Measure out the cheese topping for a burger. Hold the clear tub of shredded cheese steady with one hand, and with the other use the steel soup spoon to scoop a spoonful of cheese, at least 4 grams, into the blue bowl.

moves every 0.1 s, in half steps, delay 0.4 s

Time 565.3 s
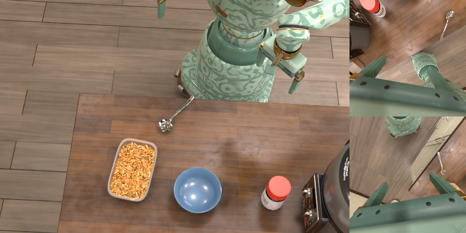C562 R488795508501600500567499425110e464749576 L577792440500600501434500575110e641732474

hold
R500504500 L500504500
R500514500e498510499 L500514500e493506504
R500528500e493522498 L498528499e490516507
R498542499e488534495 L498540499e492532502
R498552499e486542494 L498550499502500499500e498544494
R500550500501500498500e484544494 L500550500e502550491
R500544500e486542494 L500544500e502552493
R500542500500500500500e486542494 L501542502e504554493
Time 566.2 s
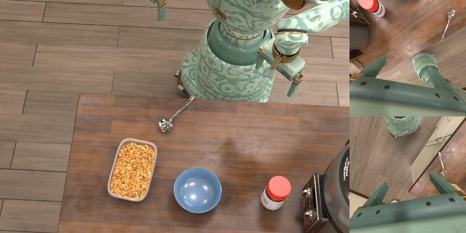C562 R488800507501600500567499426110e463751575 L577796440500600501434500575110e640733475

R501544502e483542492 L501544502e505556490
R500538500e486540494 L502540499e505556490
R500540500e485542492 L501540502e508566483
R501542502e483544492 L501542502e511578474
R502540501e485542492 L498544499501500498500e504574472
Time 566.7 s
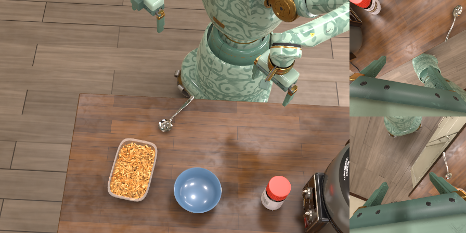C562 R487813507501600500567499425110e459762574 L576809439500600501434499575110e640746473

R502538501e485540492 L494550493503500495500e490560474
R501540502e485540492 L489556491503500495500e481548477
R501538502e485540492 L486554489505500494500e477542480
R502532501e485538492 L489550491505500494500e476540484
R503526503e488534493 L491540492e481538491
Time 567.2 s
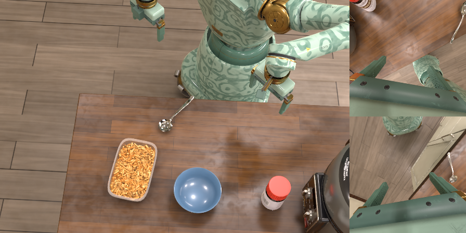C562 R487824507501600500567499425110e455773572 L576821439501600502434499575110e642765468

R503514503498500501500e493520498 L494524495501500498500e488524495
R503502503e496508501
hold
hold
R500502500
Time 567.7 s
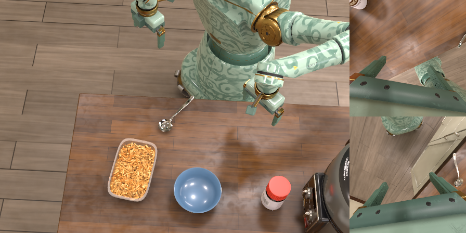C562 R488833507501600500567499425110e451784570 L573834436505600505434500575110e637776463

hold
L502500501
L506504498498498501500
L510510493496496501500e515518495
L515516487495492504500e522532489
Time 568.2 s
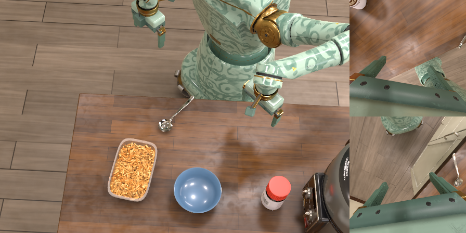C562 R488833508501600499567499425110e451785570 L573834436506600505434500575110e636777463

L520524482491490505500e530546487
L520534477488488503500e532560482
L513542475485488505500e531576476
L500546473481488508500e525588472
L483548472478488511500e514598464
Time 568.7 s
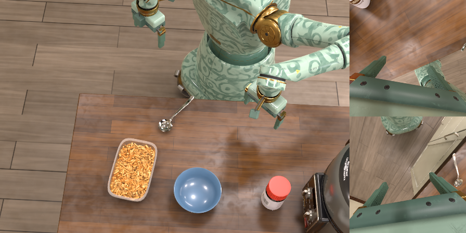C562 R488832508501600500567499426110e451784570 L575837434504600502431501572110e639781462

L462544472473490514500e498604457
L434534474468492520500e476606449
L408518479464494525500e453600441
L388502496469496530500e432586439
L383496522484498530500e419566445
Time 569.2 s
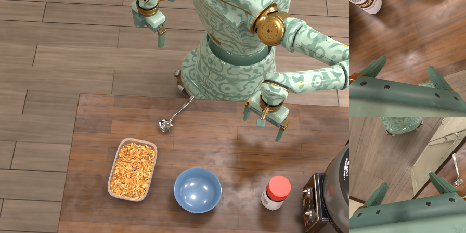C562 R488832508501600499567499426110e450785570 L575848427497599486423506563110e646802455

L386492544499500525500e412540449
L394490559508502521500e410520456
L400482565506506515500e405500461
L410476569503506512500e403486468
L422472567498506507500e407470475
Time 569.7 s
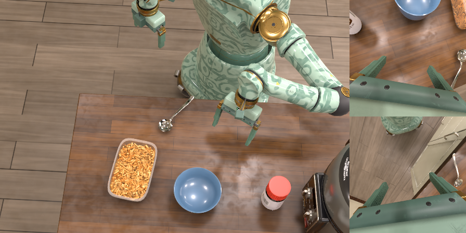C562 R488832508501600500567499426110e451784570 L549851426476590464419501559110e632826440

L433470562495506506500e414454486
L443470554490504503500e422448492
L456472549488502502500e430448498
L466476541488502502500e442454503
L474480531488502502500e454456507
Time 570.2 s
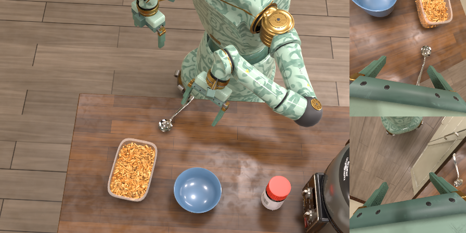C562 R488833508501600500567499426110e451784570 L525846443465588467422492562110e607825431

L480482525490500501500e463458509
L487486519492498500500e475468505
L493492511e485482505
L497496505498500501500
hold
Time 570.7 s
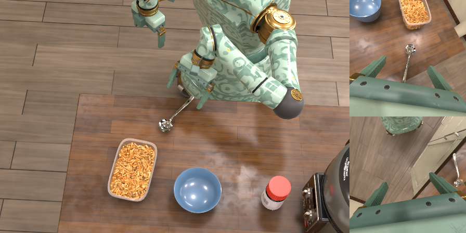C562 R488833508501600500567499426110e451784570 L515840453464583458423498563110e590811430

hold
R500500500500502500460 L502502499500500500460
R500500492499506498460 L502512499498500501460
R499500482498512492460 L501526502498502501460
R497504470494522487466 L500550500498502501469
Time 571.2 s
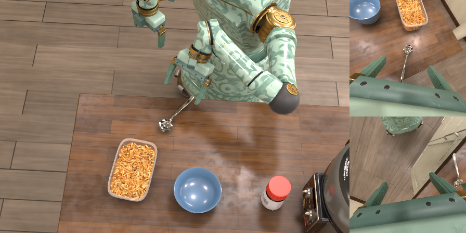C562 R488833508501600500567499426110e451784570 L513838455464582455422500563110e586807432

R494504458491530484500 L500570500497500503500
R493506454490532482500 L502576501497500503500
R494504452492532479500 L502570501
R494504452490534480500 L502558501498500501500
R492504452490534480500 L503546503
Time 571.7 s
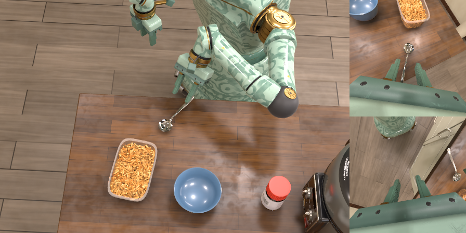C562 R487833503507600497557493418041e450787568 L513846455463581455423500563040e585811431

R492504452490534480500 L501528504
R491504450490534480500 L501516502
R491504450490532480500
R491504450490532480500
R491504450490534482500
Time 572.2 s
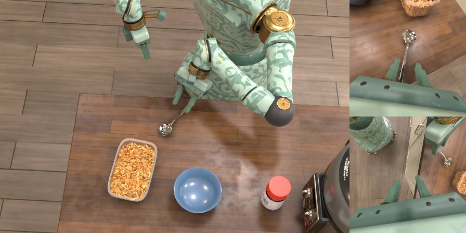C562 R485834490523596484527478406041e447795565 L514862455462580453422501563040e585822430

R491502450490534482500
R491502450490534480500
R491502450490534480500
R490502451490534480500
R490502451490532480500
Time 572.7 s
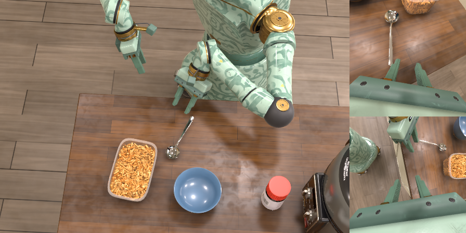C562 R483836476532589469493469405041e446803561 L514864455462580453422501563040e585824430

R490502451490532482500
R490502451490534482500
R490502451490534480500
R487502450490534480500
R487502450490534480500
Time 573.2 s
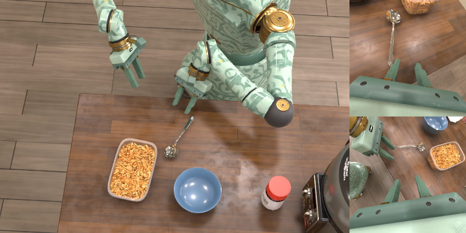C562 R480837463536580452459467415041e446811558 L514864455462580453422501563040e585824430

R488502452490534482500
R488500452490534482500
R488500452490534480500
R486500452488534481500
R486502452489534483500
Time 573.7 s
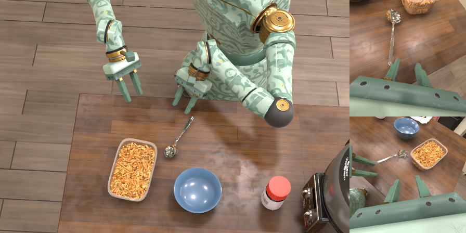C562 R476838449532569435430472435041e448818554 L514864455462580453422501563040e585824430

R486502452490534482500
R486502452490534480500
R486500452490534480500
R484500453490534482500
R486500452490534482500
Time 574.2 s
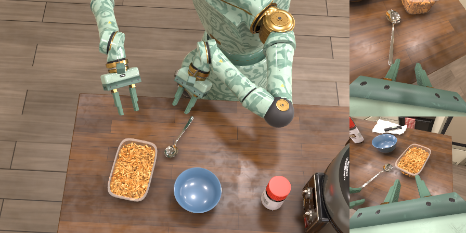C562 R473838436522558422409482462041e451823549 L513864455462580453422501563040e585824430

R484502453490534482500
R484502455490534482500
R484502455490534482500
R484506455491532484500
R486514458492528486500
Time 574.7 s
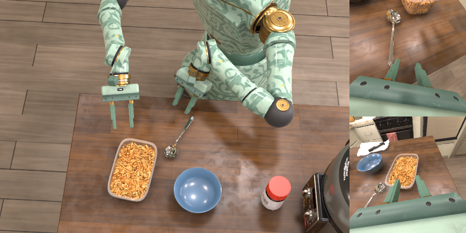C562 R468839423506550413400499492041e457827542 L514864455462580453422501563040e585824430

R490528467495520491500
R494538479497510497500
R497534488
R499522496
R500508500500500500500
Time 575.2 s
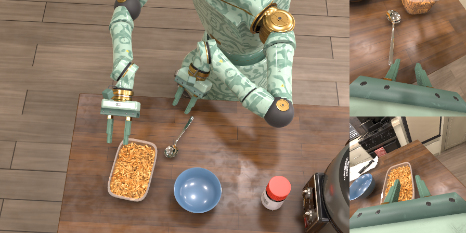C562 R464842411490544411403515519041e469828533 L514864455462580453422501563040e585824430

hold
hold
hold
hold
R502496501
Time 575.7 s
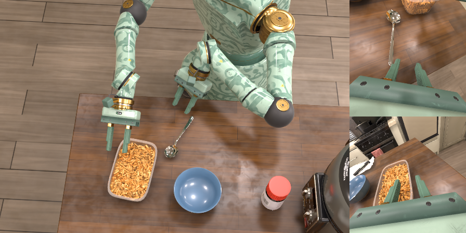C562 R463849409488543411404516521041e474831530 L514864455462580453422501563040e585824430

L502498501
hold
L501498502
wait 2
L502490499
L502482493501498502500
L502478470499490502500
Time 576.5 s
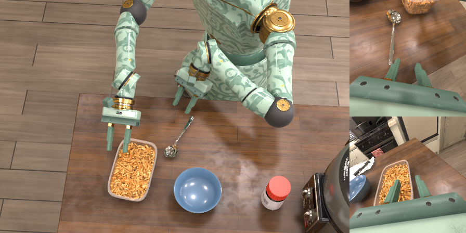C562 R463849409488544411404516521041e474831530 L514864455462580453422500563040e585824430

L503482447496482501500e522502496
L505490425494478502500
L507500417495476504500
L506510429495480504500
L505516453496488501500
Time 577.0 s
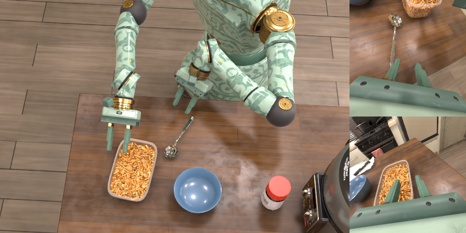C562 R463849409488543411404516521041e474831530 L514861453463580452421500561040e587822430

L501516477
L502512491
hold
hold
hold
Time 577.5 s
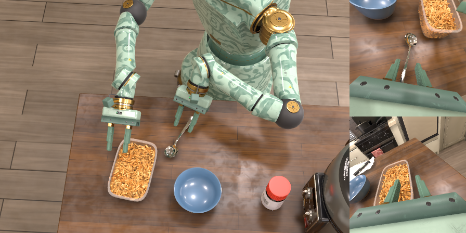C562 R463849409488544411404516521041e474831530 L515862435471577443411500546040e593826429

R502506499 L501504502
R504514499 L500512500
R504522499 L500518500
R504526499 L500518500
R504522501 L500514500
R504514501 L501510502
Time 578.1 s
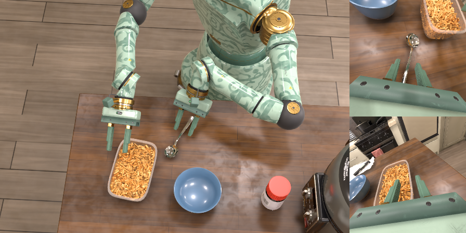C562 R463849409488543411404516521041e474832530 L515864434471577443411501546040e594827429

L501510502500500500500
hold
R500500500
R500500500500500500460 L501510502501500498460
hold
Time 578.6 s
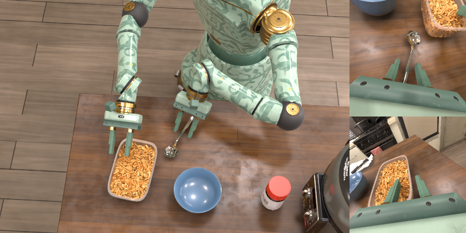C562 R464855409488543411403516521041e475835530 L515867433470576443411500546040e594829430

hold
hold
R498500499
hold
L503504495503500497500
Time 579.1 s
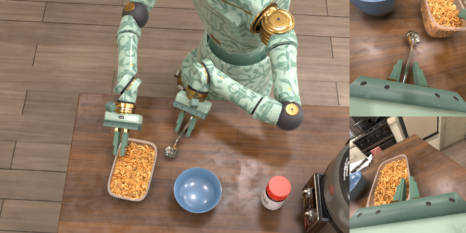C562 R464855409488543411404516521007e475835530 L514867434470576442411500546013e593829430

L503492497
L503466495507502496500
L501430496512504492500
R502500501 L498408494517508489500
L494402493521510487500
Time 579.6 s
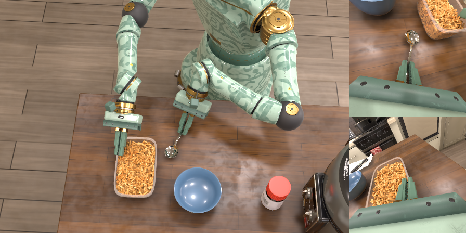C562 R464855409488543411403516521004e475835530 L514867434470576443411500546008e594829430

L485414486525510486500
L472436477526512484500
L461456468528512483500
L454468464530512483500
L451474460530514481500
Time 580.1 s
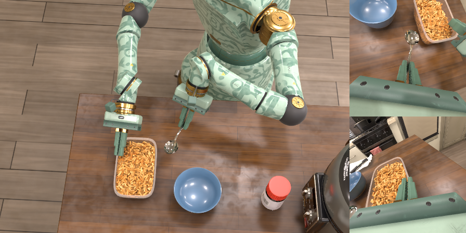C562 R464855409487543411403515521004e475835530 L514850432474585455414501551008e594819429

L450478459528514481500
L456480463525512484500
L467486472517508489500
L480492483508504493500
L493496492
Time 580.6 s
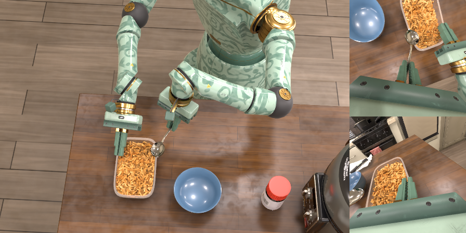C562 R464855409487543411403515521004e475835530 L504838424486598483421499561008e579811431

L499498496500500500500
hold
hold
hold
hold
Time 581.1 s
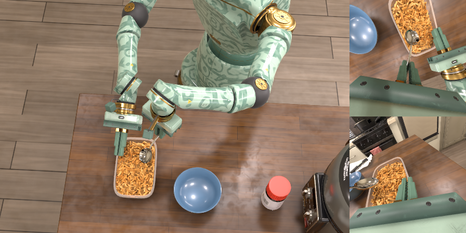C562 R464855409487543411403515521004e475835530 L496835417494600498425497566008e564806437

hold
hold
hold
hold
hold
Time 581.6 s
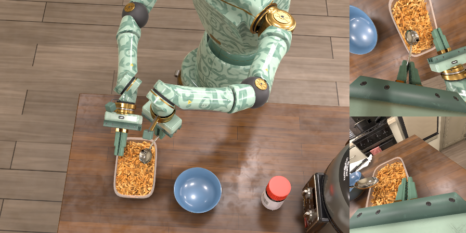C562 R464855409487543411403515521004e475835530 L496835417494600499425497566008e564807437

hold
hold
hold
hold
hold
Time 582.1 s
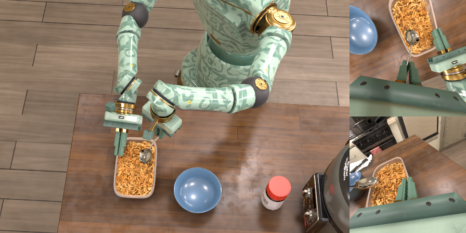C562 R464855409487543411403515521004e475835530 L496835417494600499425497566008e564807437

hold
hold
hold
hold
hold
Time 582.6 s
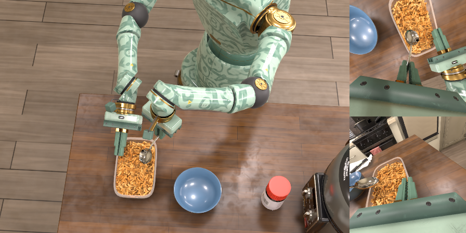C562 R464855409487543411403515521004e475835530 L496835417494600499425497566008e564807437

hold
hold
hold
hold
hold
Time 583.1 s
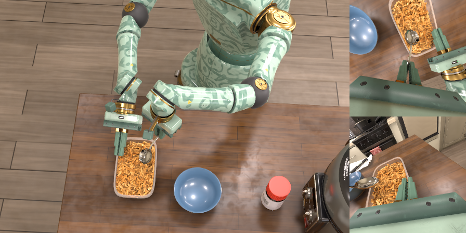C562 R464855409487543411403515521004e475835530 L496835417494600499425497566008e564807437

hold
hold
hold
hold
hold
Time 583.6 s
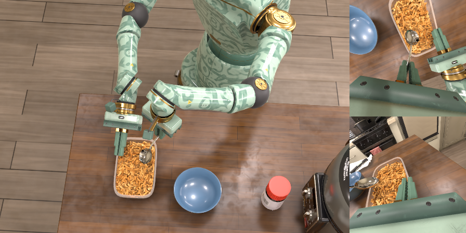C562 R464855409487543411403515521004e475835530 L496835417494600499425497566008e564807437

hold
hold
hold
hold
hold
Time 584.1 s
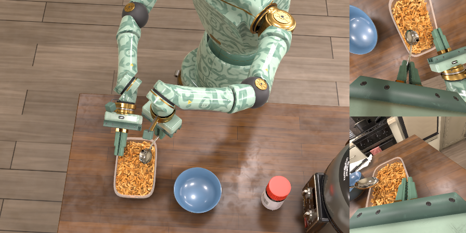C562 R464855409487543411403515521004e475835530 L496835417494600499425497566008e564807437

hold
hold
hold
hold
hold
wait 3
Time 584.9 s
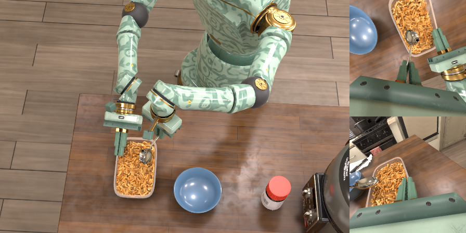C562 R464855409487543411403515521003e475835530 L496835417494600499425497566008e564807437

hold
hold
hold
hold
hold
hold
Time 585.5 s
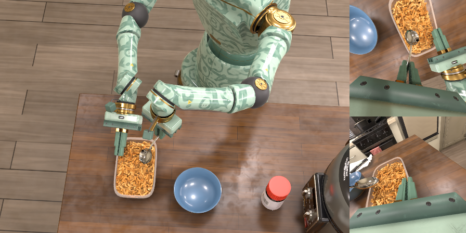C562 R464855409487543411403515521003e475835530 L496835417494600499425497566008e564807437

hold
hold
hold
hold
hold
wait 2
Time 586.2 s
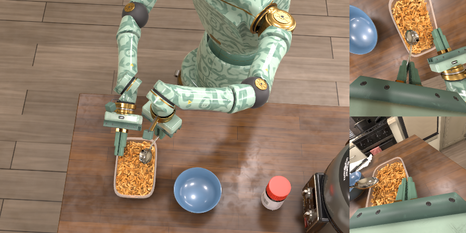C562 R464855409487543411403515521003e475835530 L496835417494600499425497566008e564807437

hold
hold
hold
hold
hold
hold
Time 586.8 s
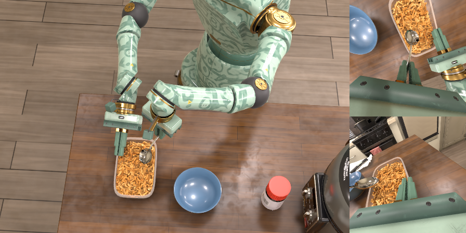C562 R464855409487543411403515521003e475835530 L496835417494600499425497566008e564807437

hold
hold
hold
hold
hold
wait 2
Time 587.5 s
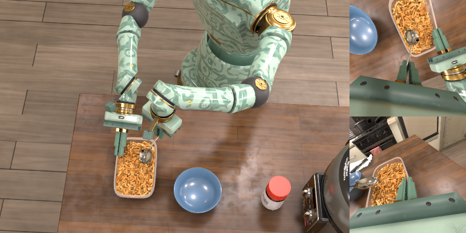C562 R464855409487543411403515521003e475835530 L496835417494600499425497566008e564807437

hold
hold
hold
hold
hold
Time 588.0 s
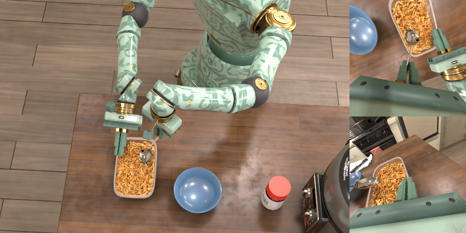C562 R464855409487543411403515521004e475835530 L496835417494600499425497566008e564807437

hold
hold
hold
hold
hold
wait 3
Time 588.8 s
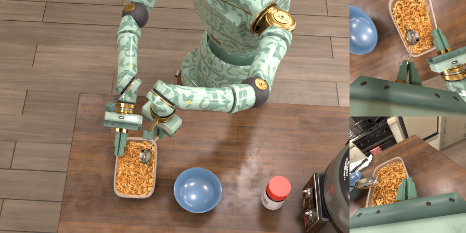C562 R464855409488543411403515521004e475835530 L496835417494600499425497566008e564807437

hold
hold
hold
hold
hold
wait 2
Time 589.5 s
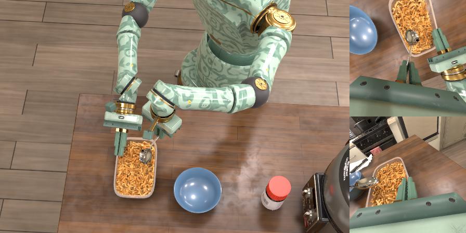C562 R464855409487543411403515521003e475835530 L496835417494600499425497566008e564807437

hold
hold
hold
hold
hold
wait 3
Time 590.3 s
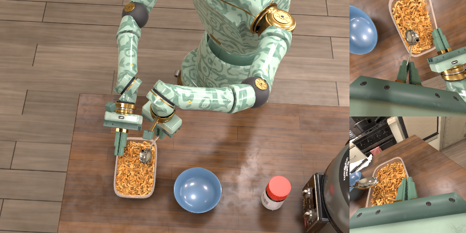C562 R464855409487543411403515521003e475835530 L496835417494600499425497566008e564807437

hold
hold
hold
hold
hold
hold
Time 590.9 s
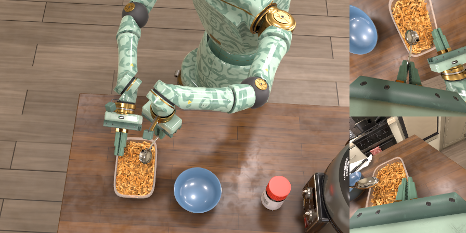C562 R464855409487543411403515521003e475835530 L496835417494600499425497566008e564807437

hold
hold
hold
hold
hold
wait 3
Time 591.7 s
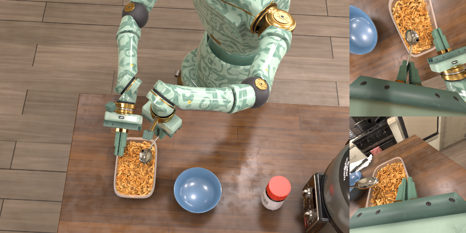C562 R464855409487543411403515521003e475835530 L496835417494600499425497566008e564807437

hold
hold
hold
hold
hold
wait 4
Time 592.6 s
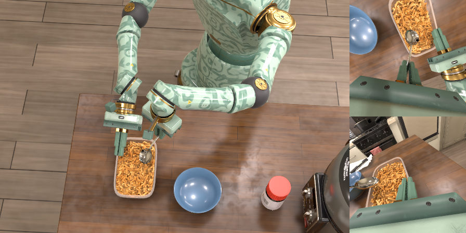C562 R464855409487543411403515521003e475835530 L496835417494600499425497566008e564807437

hold
hold
hold
hold
hold
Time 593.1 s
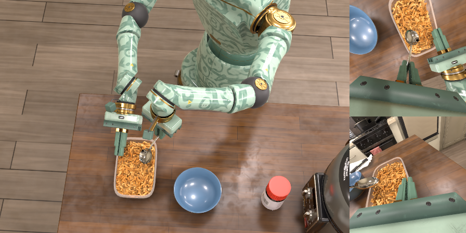C562 R464855409487543411403515521003e475835530 L496835417494600499425497566008e564807437

hold
hold
hold
hold
hold
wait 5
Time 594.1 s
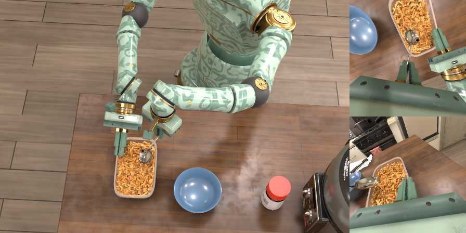C562 R464855409488543411403515521003e475835530 L496835417494600499425497566008e564807437

hold
hold
hold
hold
hold
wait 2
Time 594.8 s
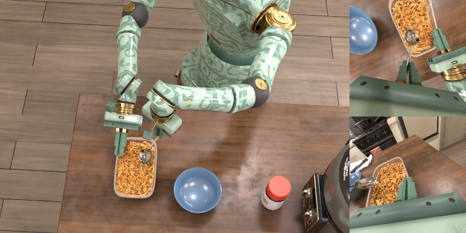C562 R464855409487543411403515521003e475835530 L496835417494600499425497566008e564807437

hold
hold
hold
hold
hold
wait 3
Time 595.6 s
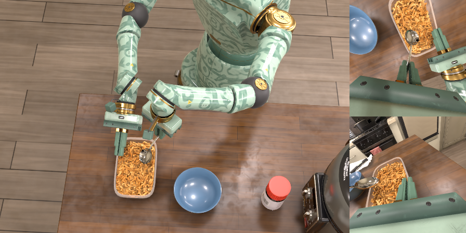C562 R464855409487543411403515521003e475835530 L496835417494600499425497566008e564807437

hold
hold
hold
hold
hold
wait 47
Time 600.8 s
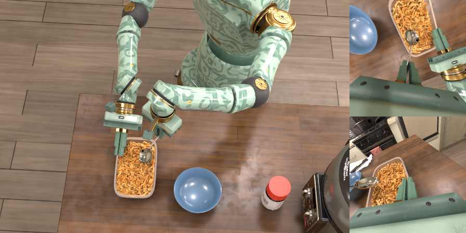C562 R464855409488543411403515521003e475835530 L496835417494600499425497566008e564807437

hold
hold
hold
hold
hold
hold
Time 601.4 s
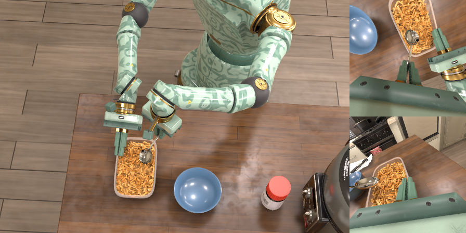C562 R464855409488543411403515521003e475835530 L496835417494600499425497566008e564807437

hold
hold
hold
hold
hold
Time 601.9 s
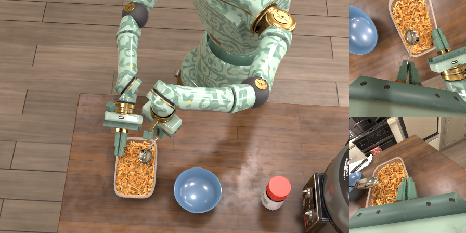C562 R464855409488543411403515521003e475835530 L496835417494600499425497566008e564807437

hold
hold
hold
hold
hold
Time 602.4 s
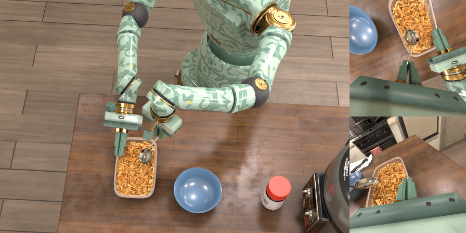C562 R464855409488543411403515521003e475835530 L496835417494600499425497566008e564807437

hold
hold
hold
hold
hold
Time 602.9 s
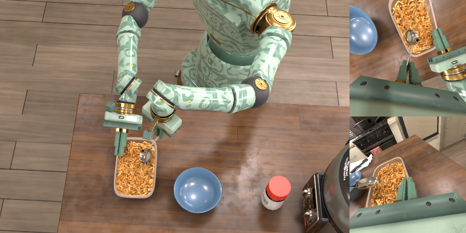C562 R464855409488543411403515521004e475835530 L496835417494600499425497566008e564807437

hold
hold
hold
hold
hold
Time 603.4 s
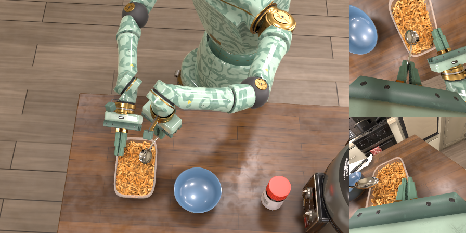C562 R464855409488543411403515521003e475835530 L496835417494600499425497566008e564807437

hold
hold
hold
hold
hold
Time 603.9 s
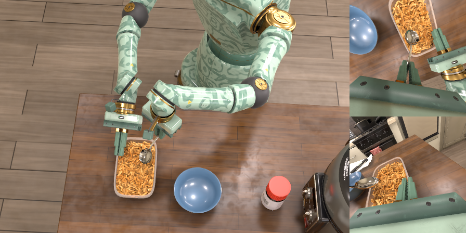C562 R464855409488543411403515521003e475835530 L496835417494600499425497566008e564807437

hold
hold
hold
hold
hold
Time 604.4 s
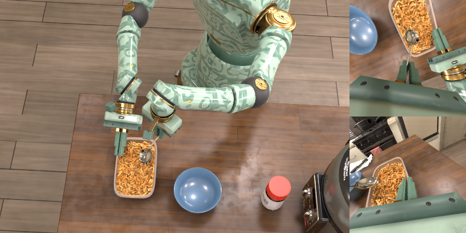C562 R464855409488543411403515521003e475835530 L496835417494600499425497566008e564807437

hold
hold
hold
hold
hold
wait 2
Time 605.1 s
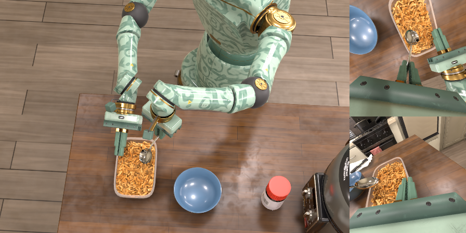C562 R464855409488543411403515521003e475835530 L496835417494600499425497566008e564807437

hold
hold
hold
hold
hold
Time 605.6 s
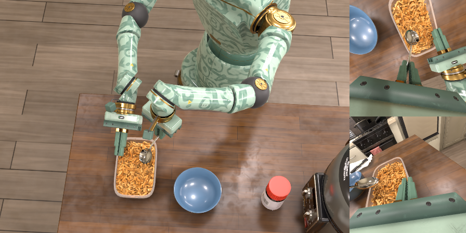C562 R464855409488543411403515521003e475835530 L496835417494600499425497566008e564807437

hold
hold
hold
hold
hold
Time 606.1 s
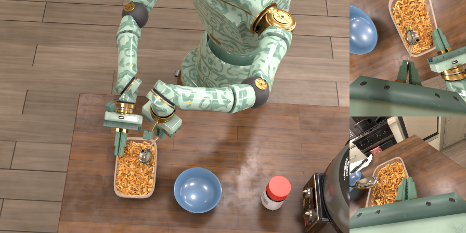C562 R464855409488543411403515521003e475835530 L496835417494600499425497566008e564807437

hold
hold
hold
hold
hold
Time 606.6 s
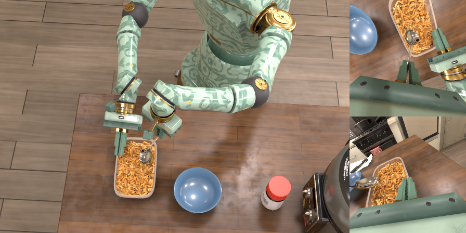C562 R464855409488543411403515521003e475835530 L496835417494600499425497566008e564807437

hold
hold
hold
hold
hold
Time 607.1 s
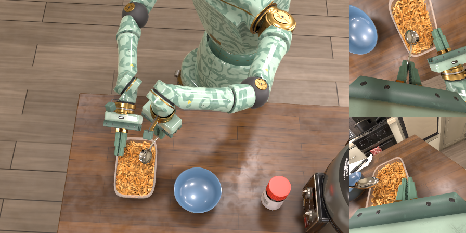C562 R464855409488543411403515521003e475835530 L496835417494600499425497566008e564807437

hold
hold
hold
hold
hold
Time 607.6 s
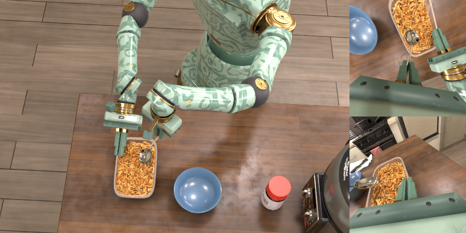C562 R464855409488543411403515521004e475835530 L496835417494600499425497566008e564807437

hold
hold
hold
hold
hold
hold
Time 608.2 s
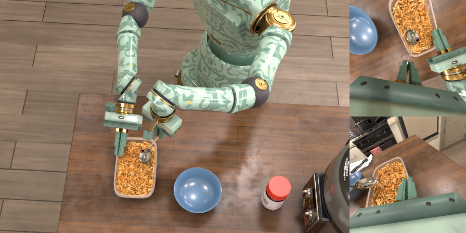C562 R464855409488543411403515521003e475835530 L496835417494600499425497566008e564807437

hold
hold
hold
hold
hold
hold
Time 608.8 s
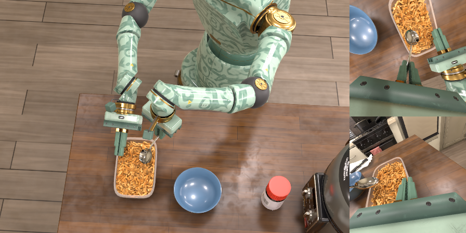C562 R464855409488543411403515521003e475835530 L496835417494600499425497566008e564807437

hold
hold
hold
hold
hold
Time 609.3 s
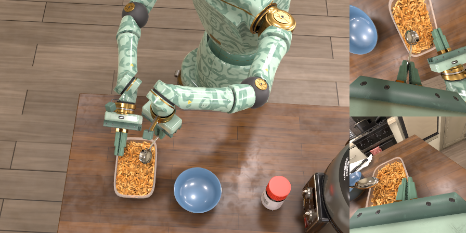C562 R464855409488543411403515521003e475835530 L496835417494600499425497566008e564807437

hold
hold
hold
hold
hold
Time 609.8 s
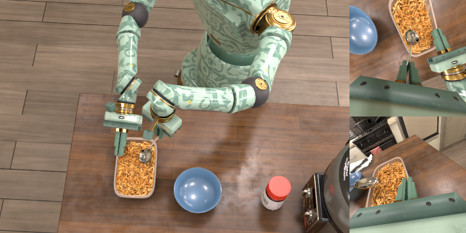C562 R464855409488543411403515521004e475835530 L496835417494600499425497566008e564807437

hold
hold
hold
hold
hold
hold
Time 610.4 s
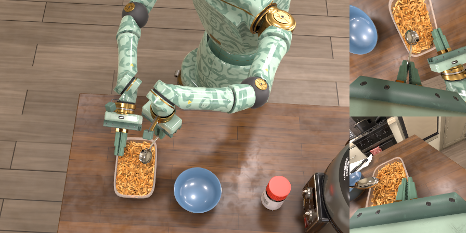C562 R464855409488543411403515521003e475835530 L496835417494600499425497566008e564807437

hold
hold
hold
hold
hold
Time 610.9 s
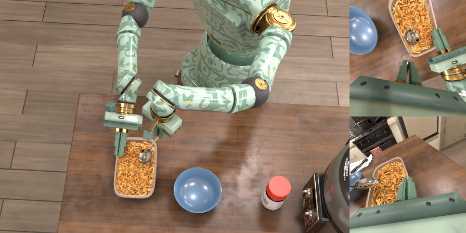C562 R464855409488543411403515521003e475835530 L496835417494600499425497566008e564807437

hold
hold
hold
hold
hold
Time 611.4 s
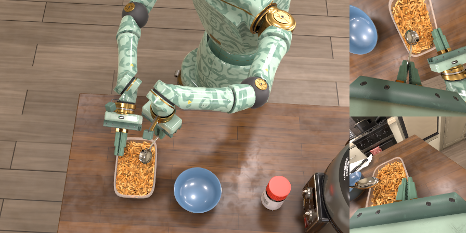C562 R464855409488543411403515521004e475835530 L496835417494600499425497566008e564807437

hold
hold
hold
hold
hold
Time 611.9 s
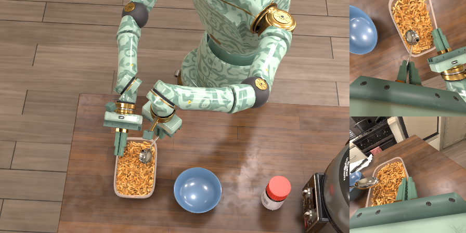C562 R464855409488543411403515521004e475835530 L496835417494600499425497566008e564807437

hold
hold
hold
hold
hold
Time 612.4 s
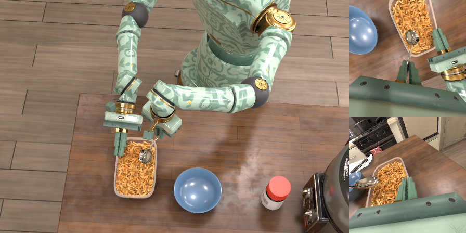C562 R464855409488543411403515521003e475835530 L496835417494600499425497566008e564807437

hold
hold
hold
hold
hold
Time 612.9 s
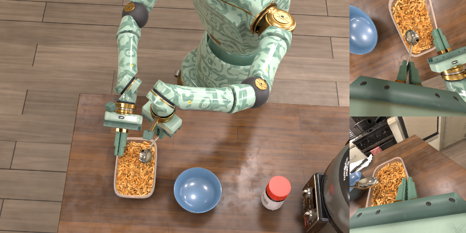C562 R464855409488543411403515521003e475835530 L496835417494600499425497566008e564807437

L502500501
L500506500505500496500
L498516499510500491500
L492528494514502485500
L490536488514502485500
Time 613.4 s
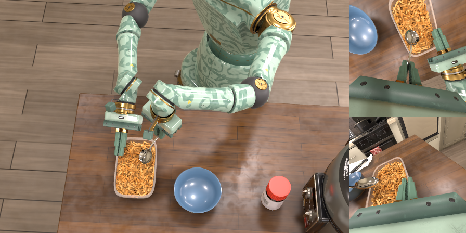C562 R464855409488543411403515521003e475835530 L496835417494600499425497566008e564807437

L485536484508502491500
L482532480
L481530479495498506500
L481530477491496513500
L485530477487494519500
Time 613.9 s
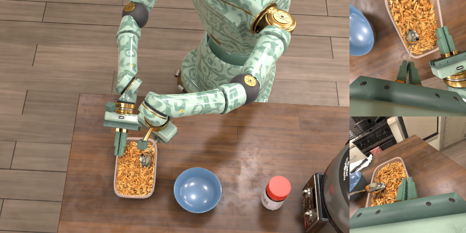C562 R464855409487543411403515521004e475835530 L495841416503600508425497566008e556807440

L484528480486492523500
L487524483489490526500
L488520487490490528500
L494510493488490531500
L500500500487490533500
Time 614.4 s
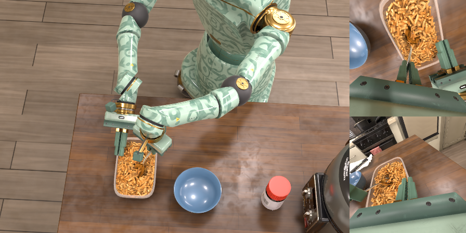C562 R464855409487543411403515521004e475835530 L490849410497600504424495565008e554813440

L504492505483494534500e575538478
L507492508478496532500
L509492510475498528500
R501500502 L507494510473500527500
L507490508474502524500
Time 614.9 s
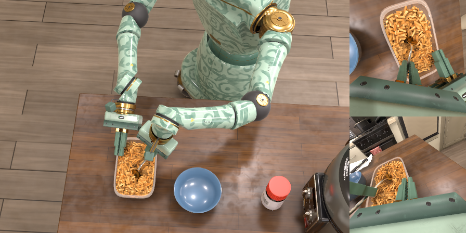C562 R464855409488543411403515521004e475835530 L487853407471595491422482559008e570822433

L507486508475500522500
L506478507478500517500
L510476505483500513500
L517478501490498509500
L526484496495498506500
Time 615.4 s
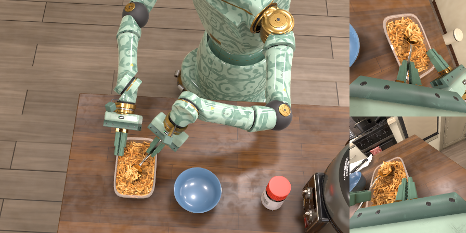C562 R464855409488543411403515521004e475835530 L489851409448580470427476563008e586830430

L537488491497496503500
L547492488498492501500
L557494487500488500500
L565498487500482500500
L573500485498476501500
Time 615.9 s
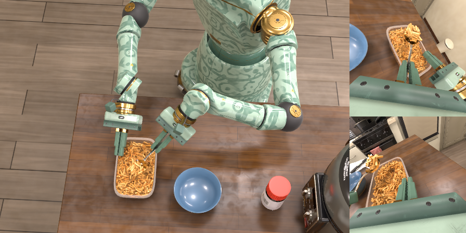C562 R464855409488543411403515521003e475835530 L493846410440569460428476566008e595831430

L576500484498470501500
L578500483500470500500
L578500481499470498500
L570502481499476498500
L560502484500482500500
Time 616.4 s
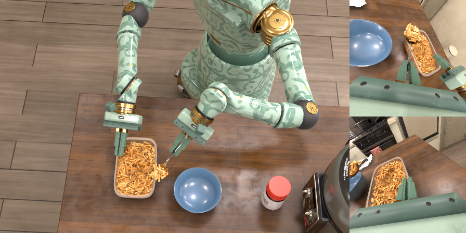C562 R464855409488543411403515521003e475835530 L508845406446568451420476556008e607829431

L545502489500490500500
L529500491
L513500496
hold
hold
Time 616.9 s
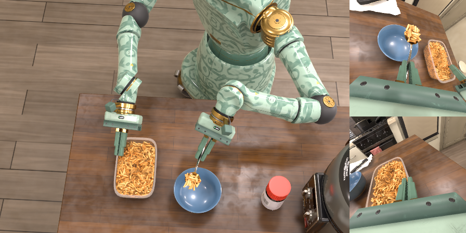C562 R464855409488543411403515521003e475835530 L527846402458568440410476536008e620827435

hold
hold
hold
hold
hold
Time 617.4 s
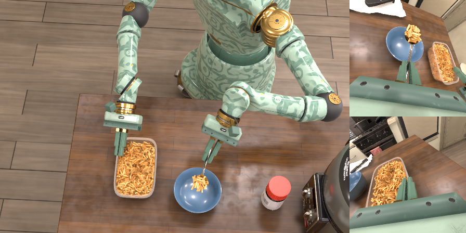C562 R464855409488543411403515521003e475835530 L531846401459568439409477534008e623826436

hold
hold
hold
hold
hold
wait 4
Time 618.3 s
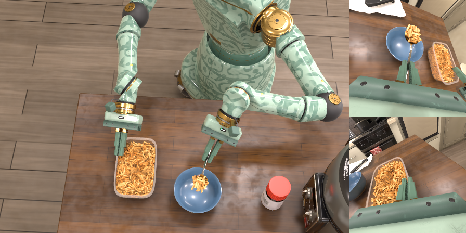C562 R464855409488543411403515521003e475835530 L531846401459568439409477534008e623826436

hold
hold
hold
hold
hold
hold
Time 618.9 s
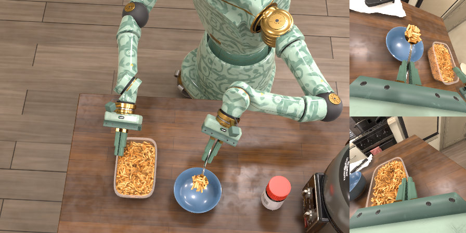C562 R464855409488543411403515521003e475835530 L531846401459568439409477534008e623826436

hold
hold
hold
hold
hold
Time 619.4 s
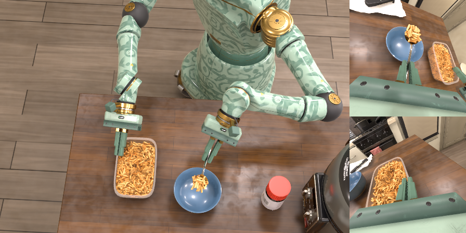C562 R464855409488543411403515521003e475835530 L531846401459568439409477534008e623826436

hold
hold
hold
hold
hold
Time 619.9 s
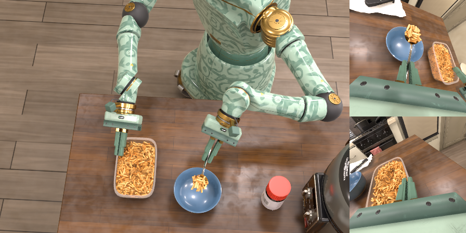C562 R464855409488543411403515521003e475835530 L531846401459568439409477534008e623826436

hold
hold
hold
hold
hold
hold
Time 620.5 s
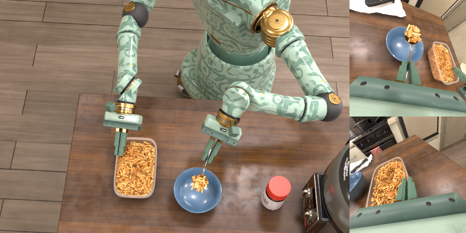C562 R464855409488543411403515521004e475835530 L531846401459568439409477534008e623826436

hold
hold
hold
hold
hold
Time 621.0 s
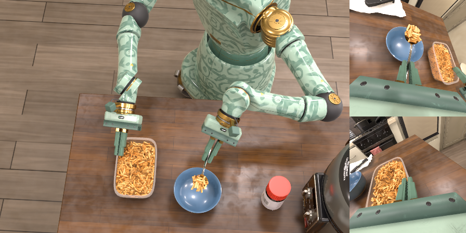C562 R464855409488543411403515521004e475835530 L531846401459568439409477534008e623826436

hold
hold
hold
hold
hold
hold
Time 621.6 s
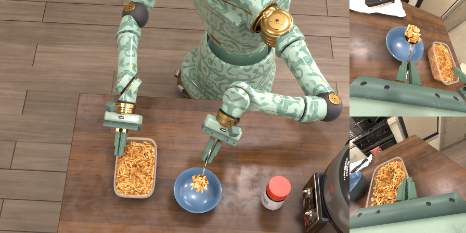C562 R464855409488543411403515521004e475835530 L531846401459568439409477534008e623826436

hold
hold
hold
hold
hold
hold
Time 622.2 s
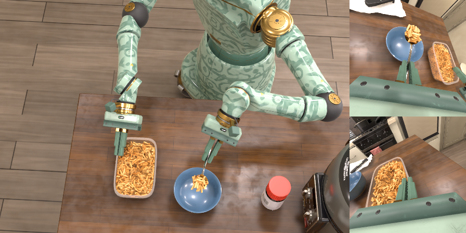C562 R464855409488543411403515521004e475835530 L531846401459568439409477534008e623826436

hold
hold
hold
hold
hold
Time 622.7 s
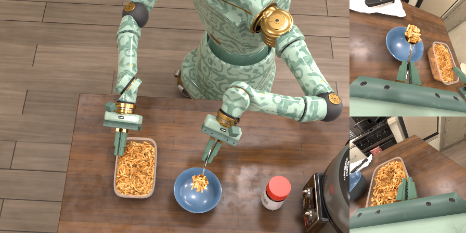C562 R464855409488543411403515521004e475835530 L531846401459568439409477534008e623826436

hold
hold
hold
hold
hold
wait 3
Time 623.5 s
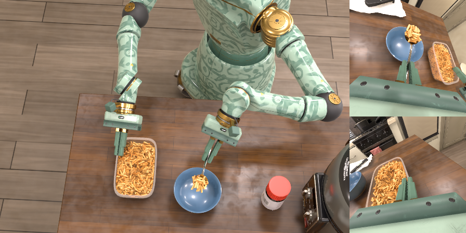C562 R464855409488543411403515521003e475835530 L531846401459568439409477534008e623826436

hold
hold
hold
hold
hold
hold
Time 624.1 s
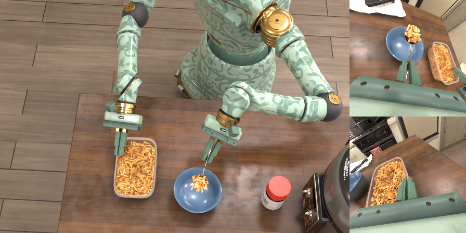C562 R464855409488543411403515521003e475835530 L531846401459568439409477534008e623826436

hold
hold
hold
hold
hold
hold
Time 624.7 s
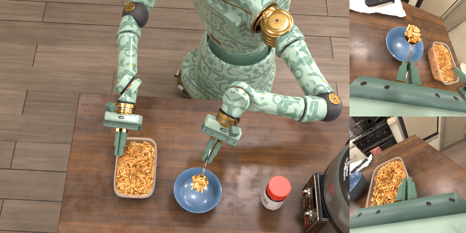C562 R464855409488543411403515521003e475835530 L531846401459568439409477534008e623826436

hold
hold
hold
hold
hold
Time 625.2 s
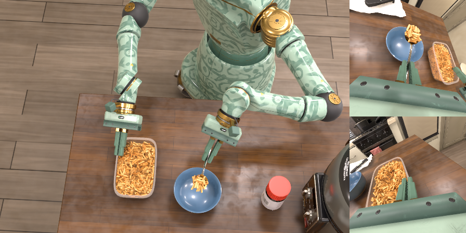C562 R464855409488543411403515521003e475835530 L531846401459568439409477534008e623826436

hold
hold
hold
hold
hold
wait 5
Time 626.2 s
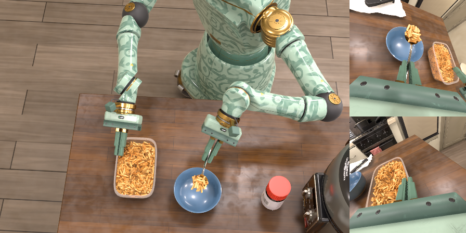C562 R464855409488543411403515521004e475835530 L531846401459568439409477534008e623826436

hold
hold
hold
hold
hold
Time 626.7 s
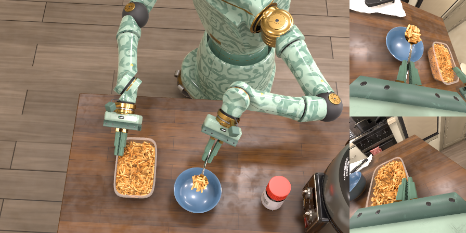C562 R464855409487543411403515521003e475835530 L531846401459568439409477534008e623826436

hold
hold
hold
hold
hold
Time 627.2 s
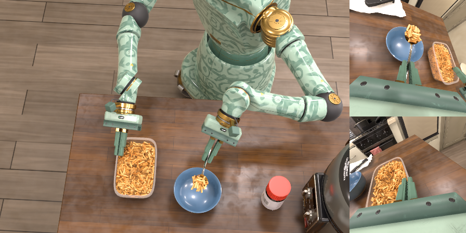C562 R464855409488543411403515521003e475835530 L531846401459568439409477534008e623826436

hold
hold
hold
hold
hold
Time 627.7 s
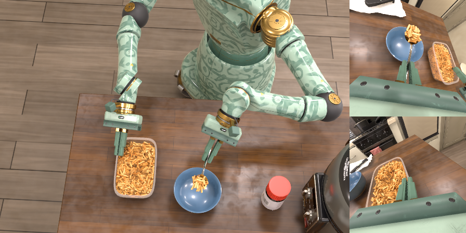C562 R464855409488543411403515521003e475835530 L531846401459568439409477534008e623826436

hold
hold
hold
hold
hold
hold
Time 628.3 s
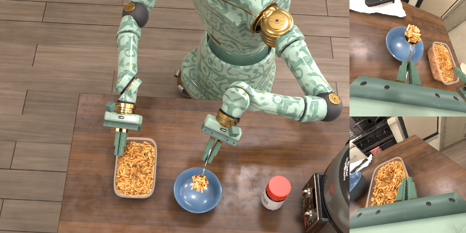C562 R464855409488543411403515521003e475835530 L531846401459568439409477534008e623826436

hold
hold
hold
hold
hold
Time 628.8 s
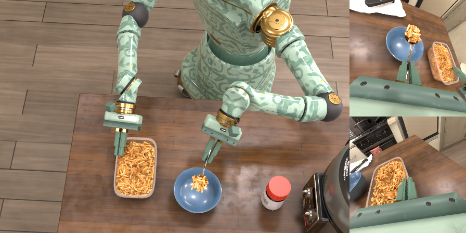C562 R464855409488543411403515521003e475835530 L531846401459568439409477534008e623826436

hold
hold
hold
hold
hold
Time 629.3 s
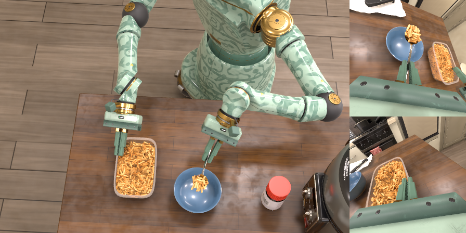C562 R464855409488543411403515521003e475835530 L531846401459568439409477534008e623826436

hold
hold
hold
hold
hold
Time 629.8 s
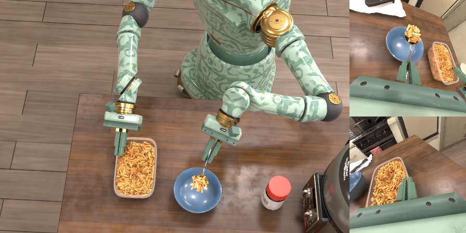C562 R464855409488543411403515521003e475835530 L531846401459568439409477534008e623826436

hold
hold
hold
hold
hold
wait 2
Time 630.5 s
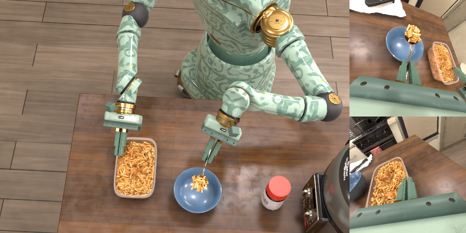C562 R464855409488543411403515521003e475835530 L531846401459568439409477534008e623826436

hold
hold
hold
L502500501502498493500
L504500501504500486500
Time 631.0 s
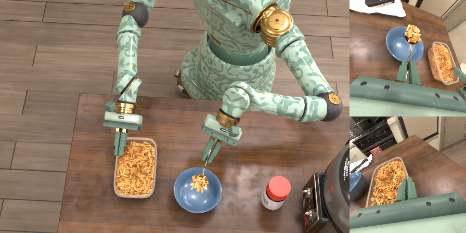C562 R464855409488543411403515521003e475835530 L531846401459568439409477534008e623826436

L506500500510500478500
L507500502514502471500
L505500503514502464500
L504502501514502462500
L504502501512502463500
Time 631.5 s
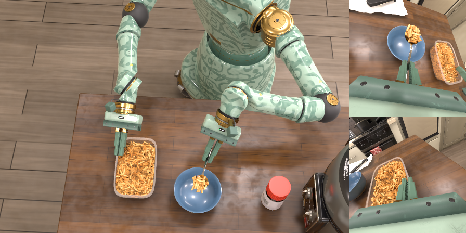C562 R464855409488543411403515521004e475835530 L531846401464572441408482534008e622826435

L504500501510504464500
L506498498504506463500
L506496498497508463500
L506496498495510464500
L506494498495512464500
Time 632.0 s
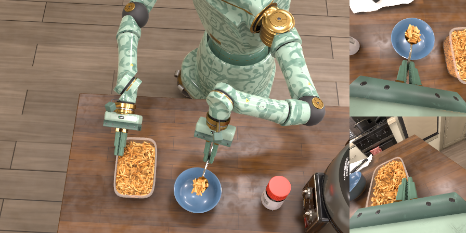C562 R464855409488543411403515521003e475835530 L533847401489587452407507535008e609824431

L506494498495512464500e471466500
L504496499495512464500e470454503
L504496499495512464500e468452505
L504494499495512464500e467452508
L504494499495512464500e465452510
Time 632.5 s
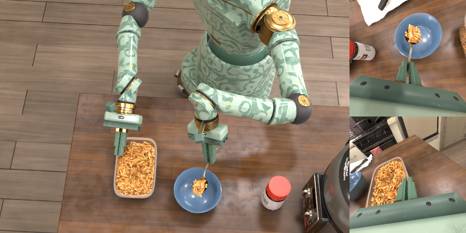C562 R464855409488543411403515521003e475835530 L534846400513586450418538543008e598819430

L504494499495512464500e466454512
L501494498495512464500e462458513
L501494498495512464500e459456516
L500494500495510464500
L500492500494510464500e458472514
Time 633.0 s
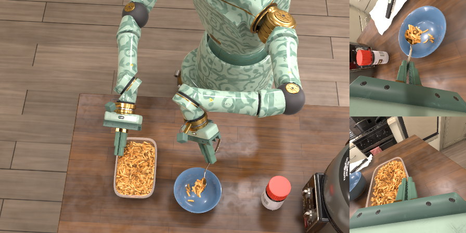C562 R464855409487543411403515521004e475835530 L535846399535575445440564549008e589807431

L500496500495512464500e460484512
L499496498495512464500
L499494498495512464500
L500494500496512466500e460486518
L498496501496508472500
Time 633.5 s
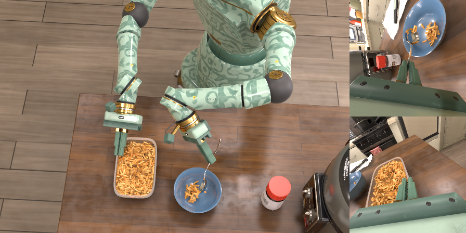C562 R464855409487543411403515521004e475835530 L536844399552558437470581550008e579797435

L498496501497506482500
L500500500499504490500
hold
L501498502500500500500
hold
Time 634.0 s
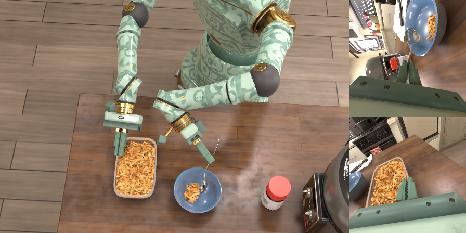C562 R464855409487543411403515521004e475835530 L535844398560539430500587549008e569794439

hold
hold
hold
hold
hold
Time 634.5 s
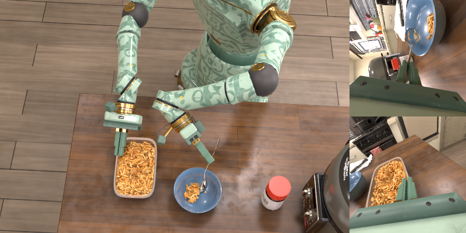C562 R464855409487543411403515521003e475835530 L535844398560538429503587549008e569794439

hold
hold
hold
hold
hold
hold
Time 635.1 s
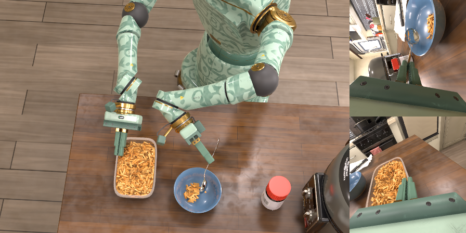C562 R464855409487543411403515521003e475835530 L535844398560538430503587549008e569794439

hold
hold
hold
hold
hold
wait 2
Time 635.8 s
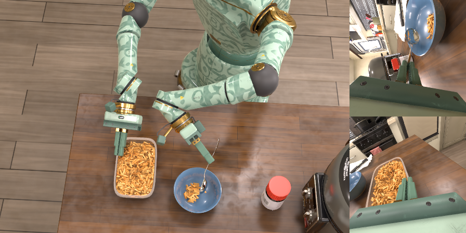C562 R464855409488543411403515521003e475835530 L535844398560538430503587549008e569794439

hold
hold
hold
hold
hold
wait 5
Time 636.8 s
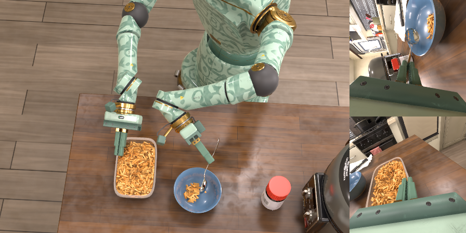C562 R464855409488543411403515521003e475835530 L535844398560538430503587549008e569794439

hold
hold
hold
hold
hold
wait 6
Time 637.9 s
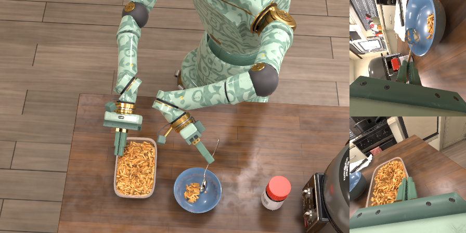C562 R464855409488543411403515521003e475835530 L535844398560538430503587549008e569794439

R502500501499500498533 L499494502500500506500
L497490503502498514500
L493484504503496524500
L491478505503496532500
R500496500 L490476507503496539500
R500494500 L489480512505496538500
R501488502 L488490522505496538500
R497478503 L484496532505494538500
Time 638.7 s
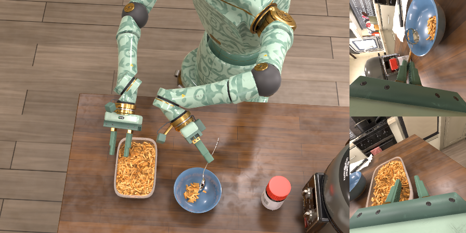C562 R464856409488543411404516521036e475835530 L534842399557544431494586550008e571793439

R495466504 L484502538505494538500
R494458508 L483506542505496538500
R494454521 L484508544505496538500
R494454535 L482508543505496538500
R491452547 L480512544505494538500e524516491
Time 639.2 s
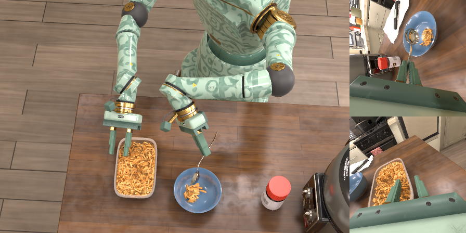C562 R464853409488543410404516521036e475834530 L531839403541564435463577552008e580791438

R492452550 L482516543505494538500
R493454552 L482522543505496536500
R493454552 L479528542505496538500
R495464541 L479534542505496538500
R497476526 L479538542505496538500
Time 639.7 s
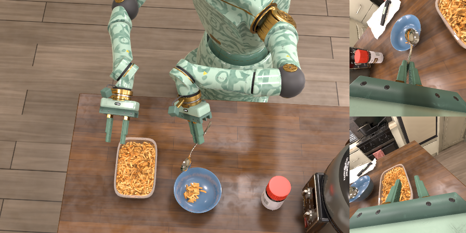C562 R462842415488543410404516521036e465830536 L525841414518577439437557553008e587792436

R500488513 L478538540505496536500
R500494506 L478538540505496536500
L481548535505498532500
L486556529504498526500
L489556520503498516500
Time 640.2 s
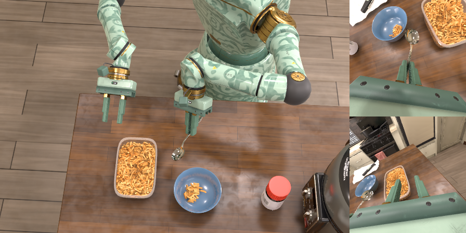C562 R460832426488543410404516521036e455826545 L520849425493582443419529551008e592798434

L493548512501500510500
L498534507
L501520504
hold
L502502499
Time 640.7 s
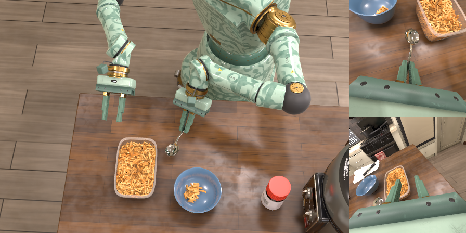C562 R460832427488543411404516521036e455826545 L515862433475580445413506549008e593807431

hold
hold
L502502499500500500528
hold
hold
hold
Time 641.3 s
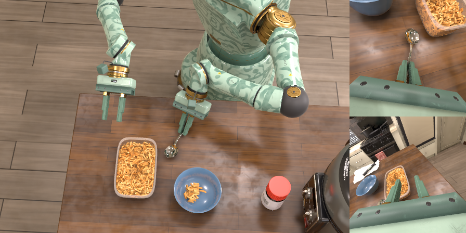C562 R460832427488543411404516521036e455826545 L515867434472579445413504550008e593810431

L498502501
L498492501
L501476502
L509450508
L520428517
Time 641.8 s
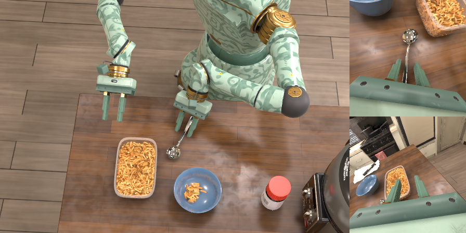C562 R460832427488543411403516521036e455826545 L515867434472579445413504550035e593810431

R502498501 L529412527
L532408532
L529422529
L523446520
L514472511
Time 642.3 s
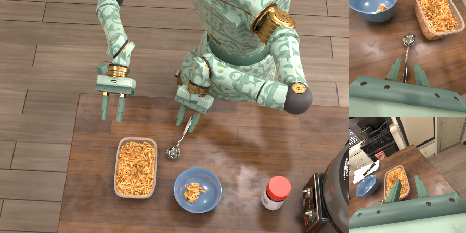C562 R460832427488543410404516521036e455826545 L517858436472579445413504550036e595805432

hold
hold
hold
hold
hold
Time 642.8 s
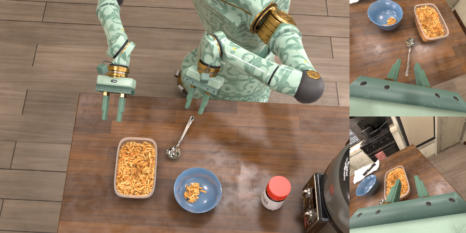C562 R460832427488543411403516521036e455826545 L523841441472579445413504550036e601796435

hold
hold
hold
hold
hold
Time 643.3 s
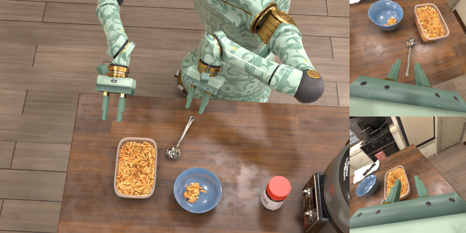C562 R460832427488543411404516521036e455826545 L523841441473579445413504550036e601796435

hold
hold
hold
hold
hold
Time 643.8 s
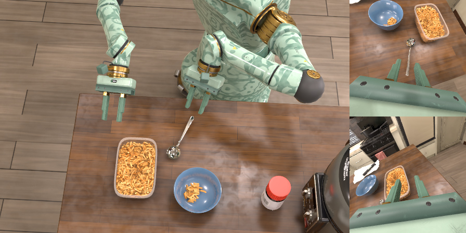C562 R460832427488543411404516521036e455826545 L523841441473579445413504550036e601796435

done
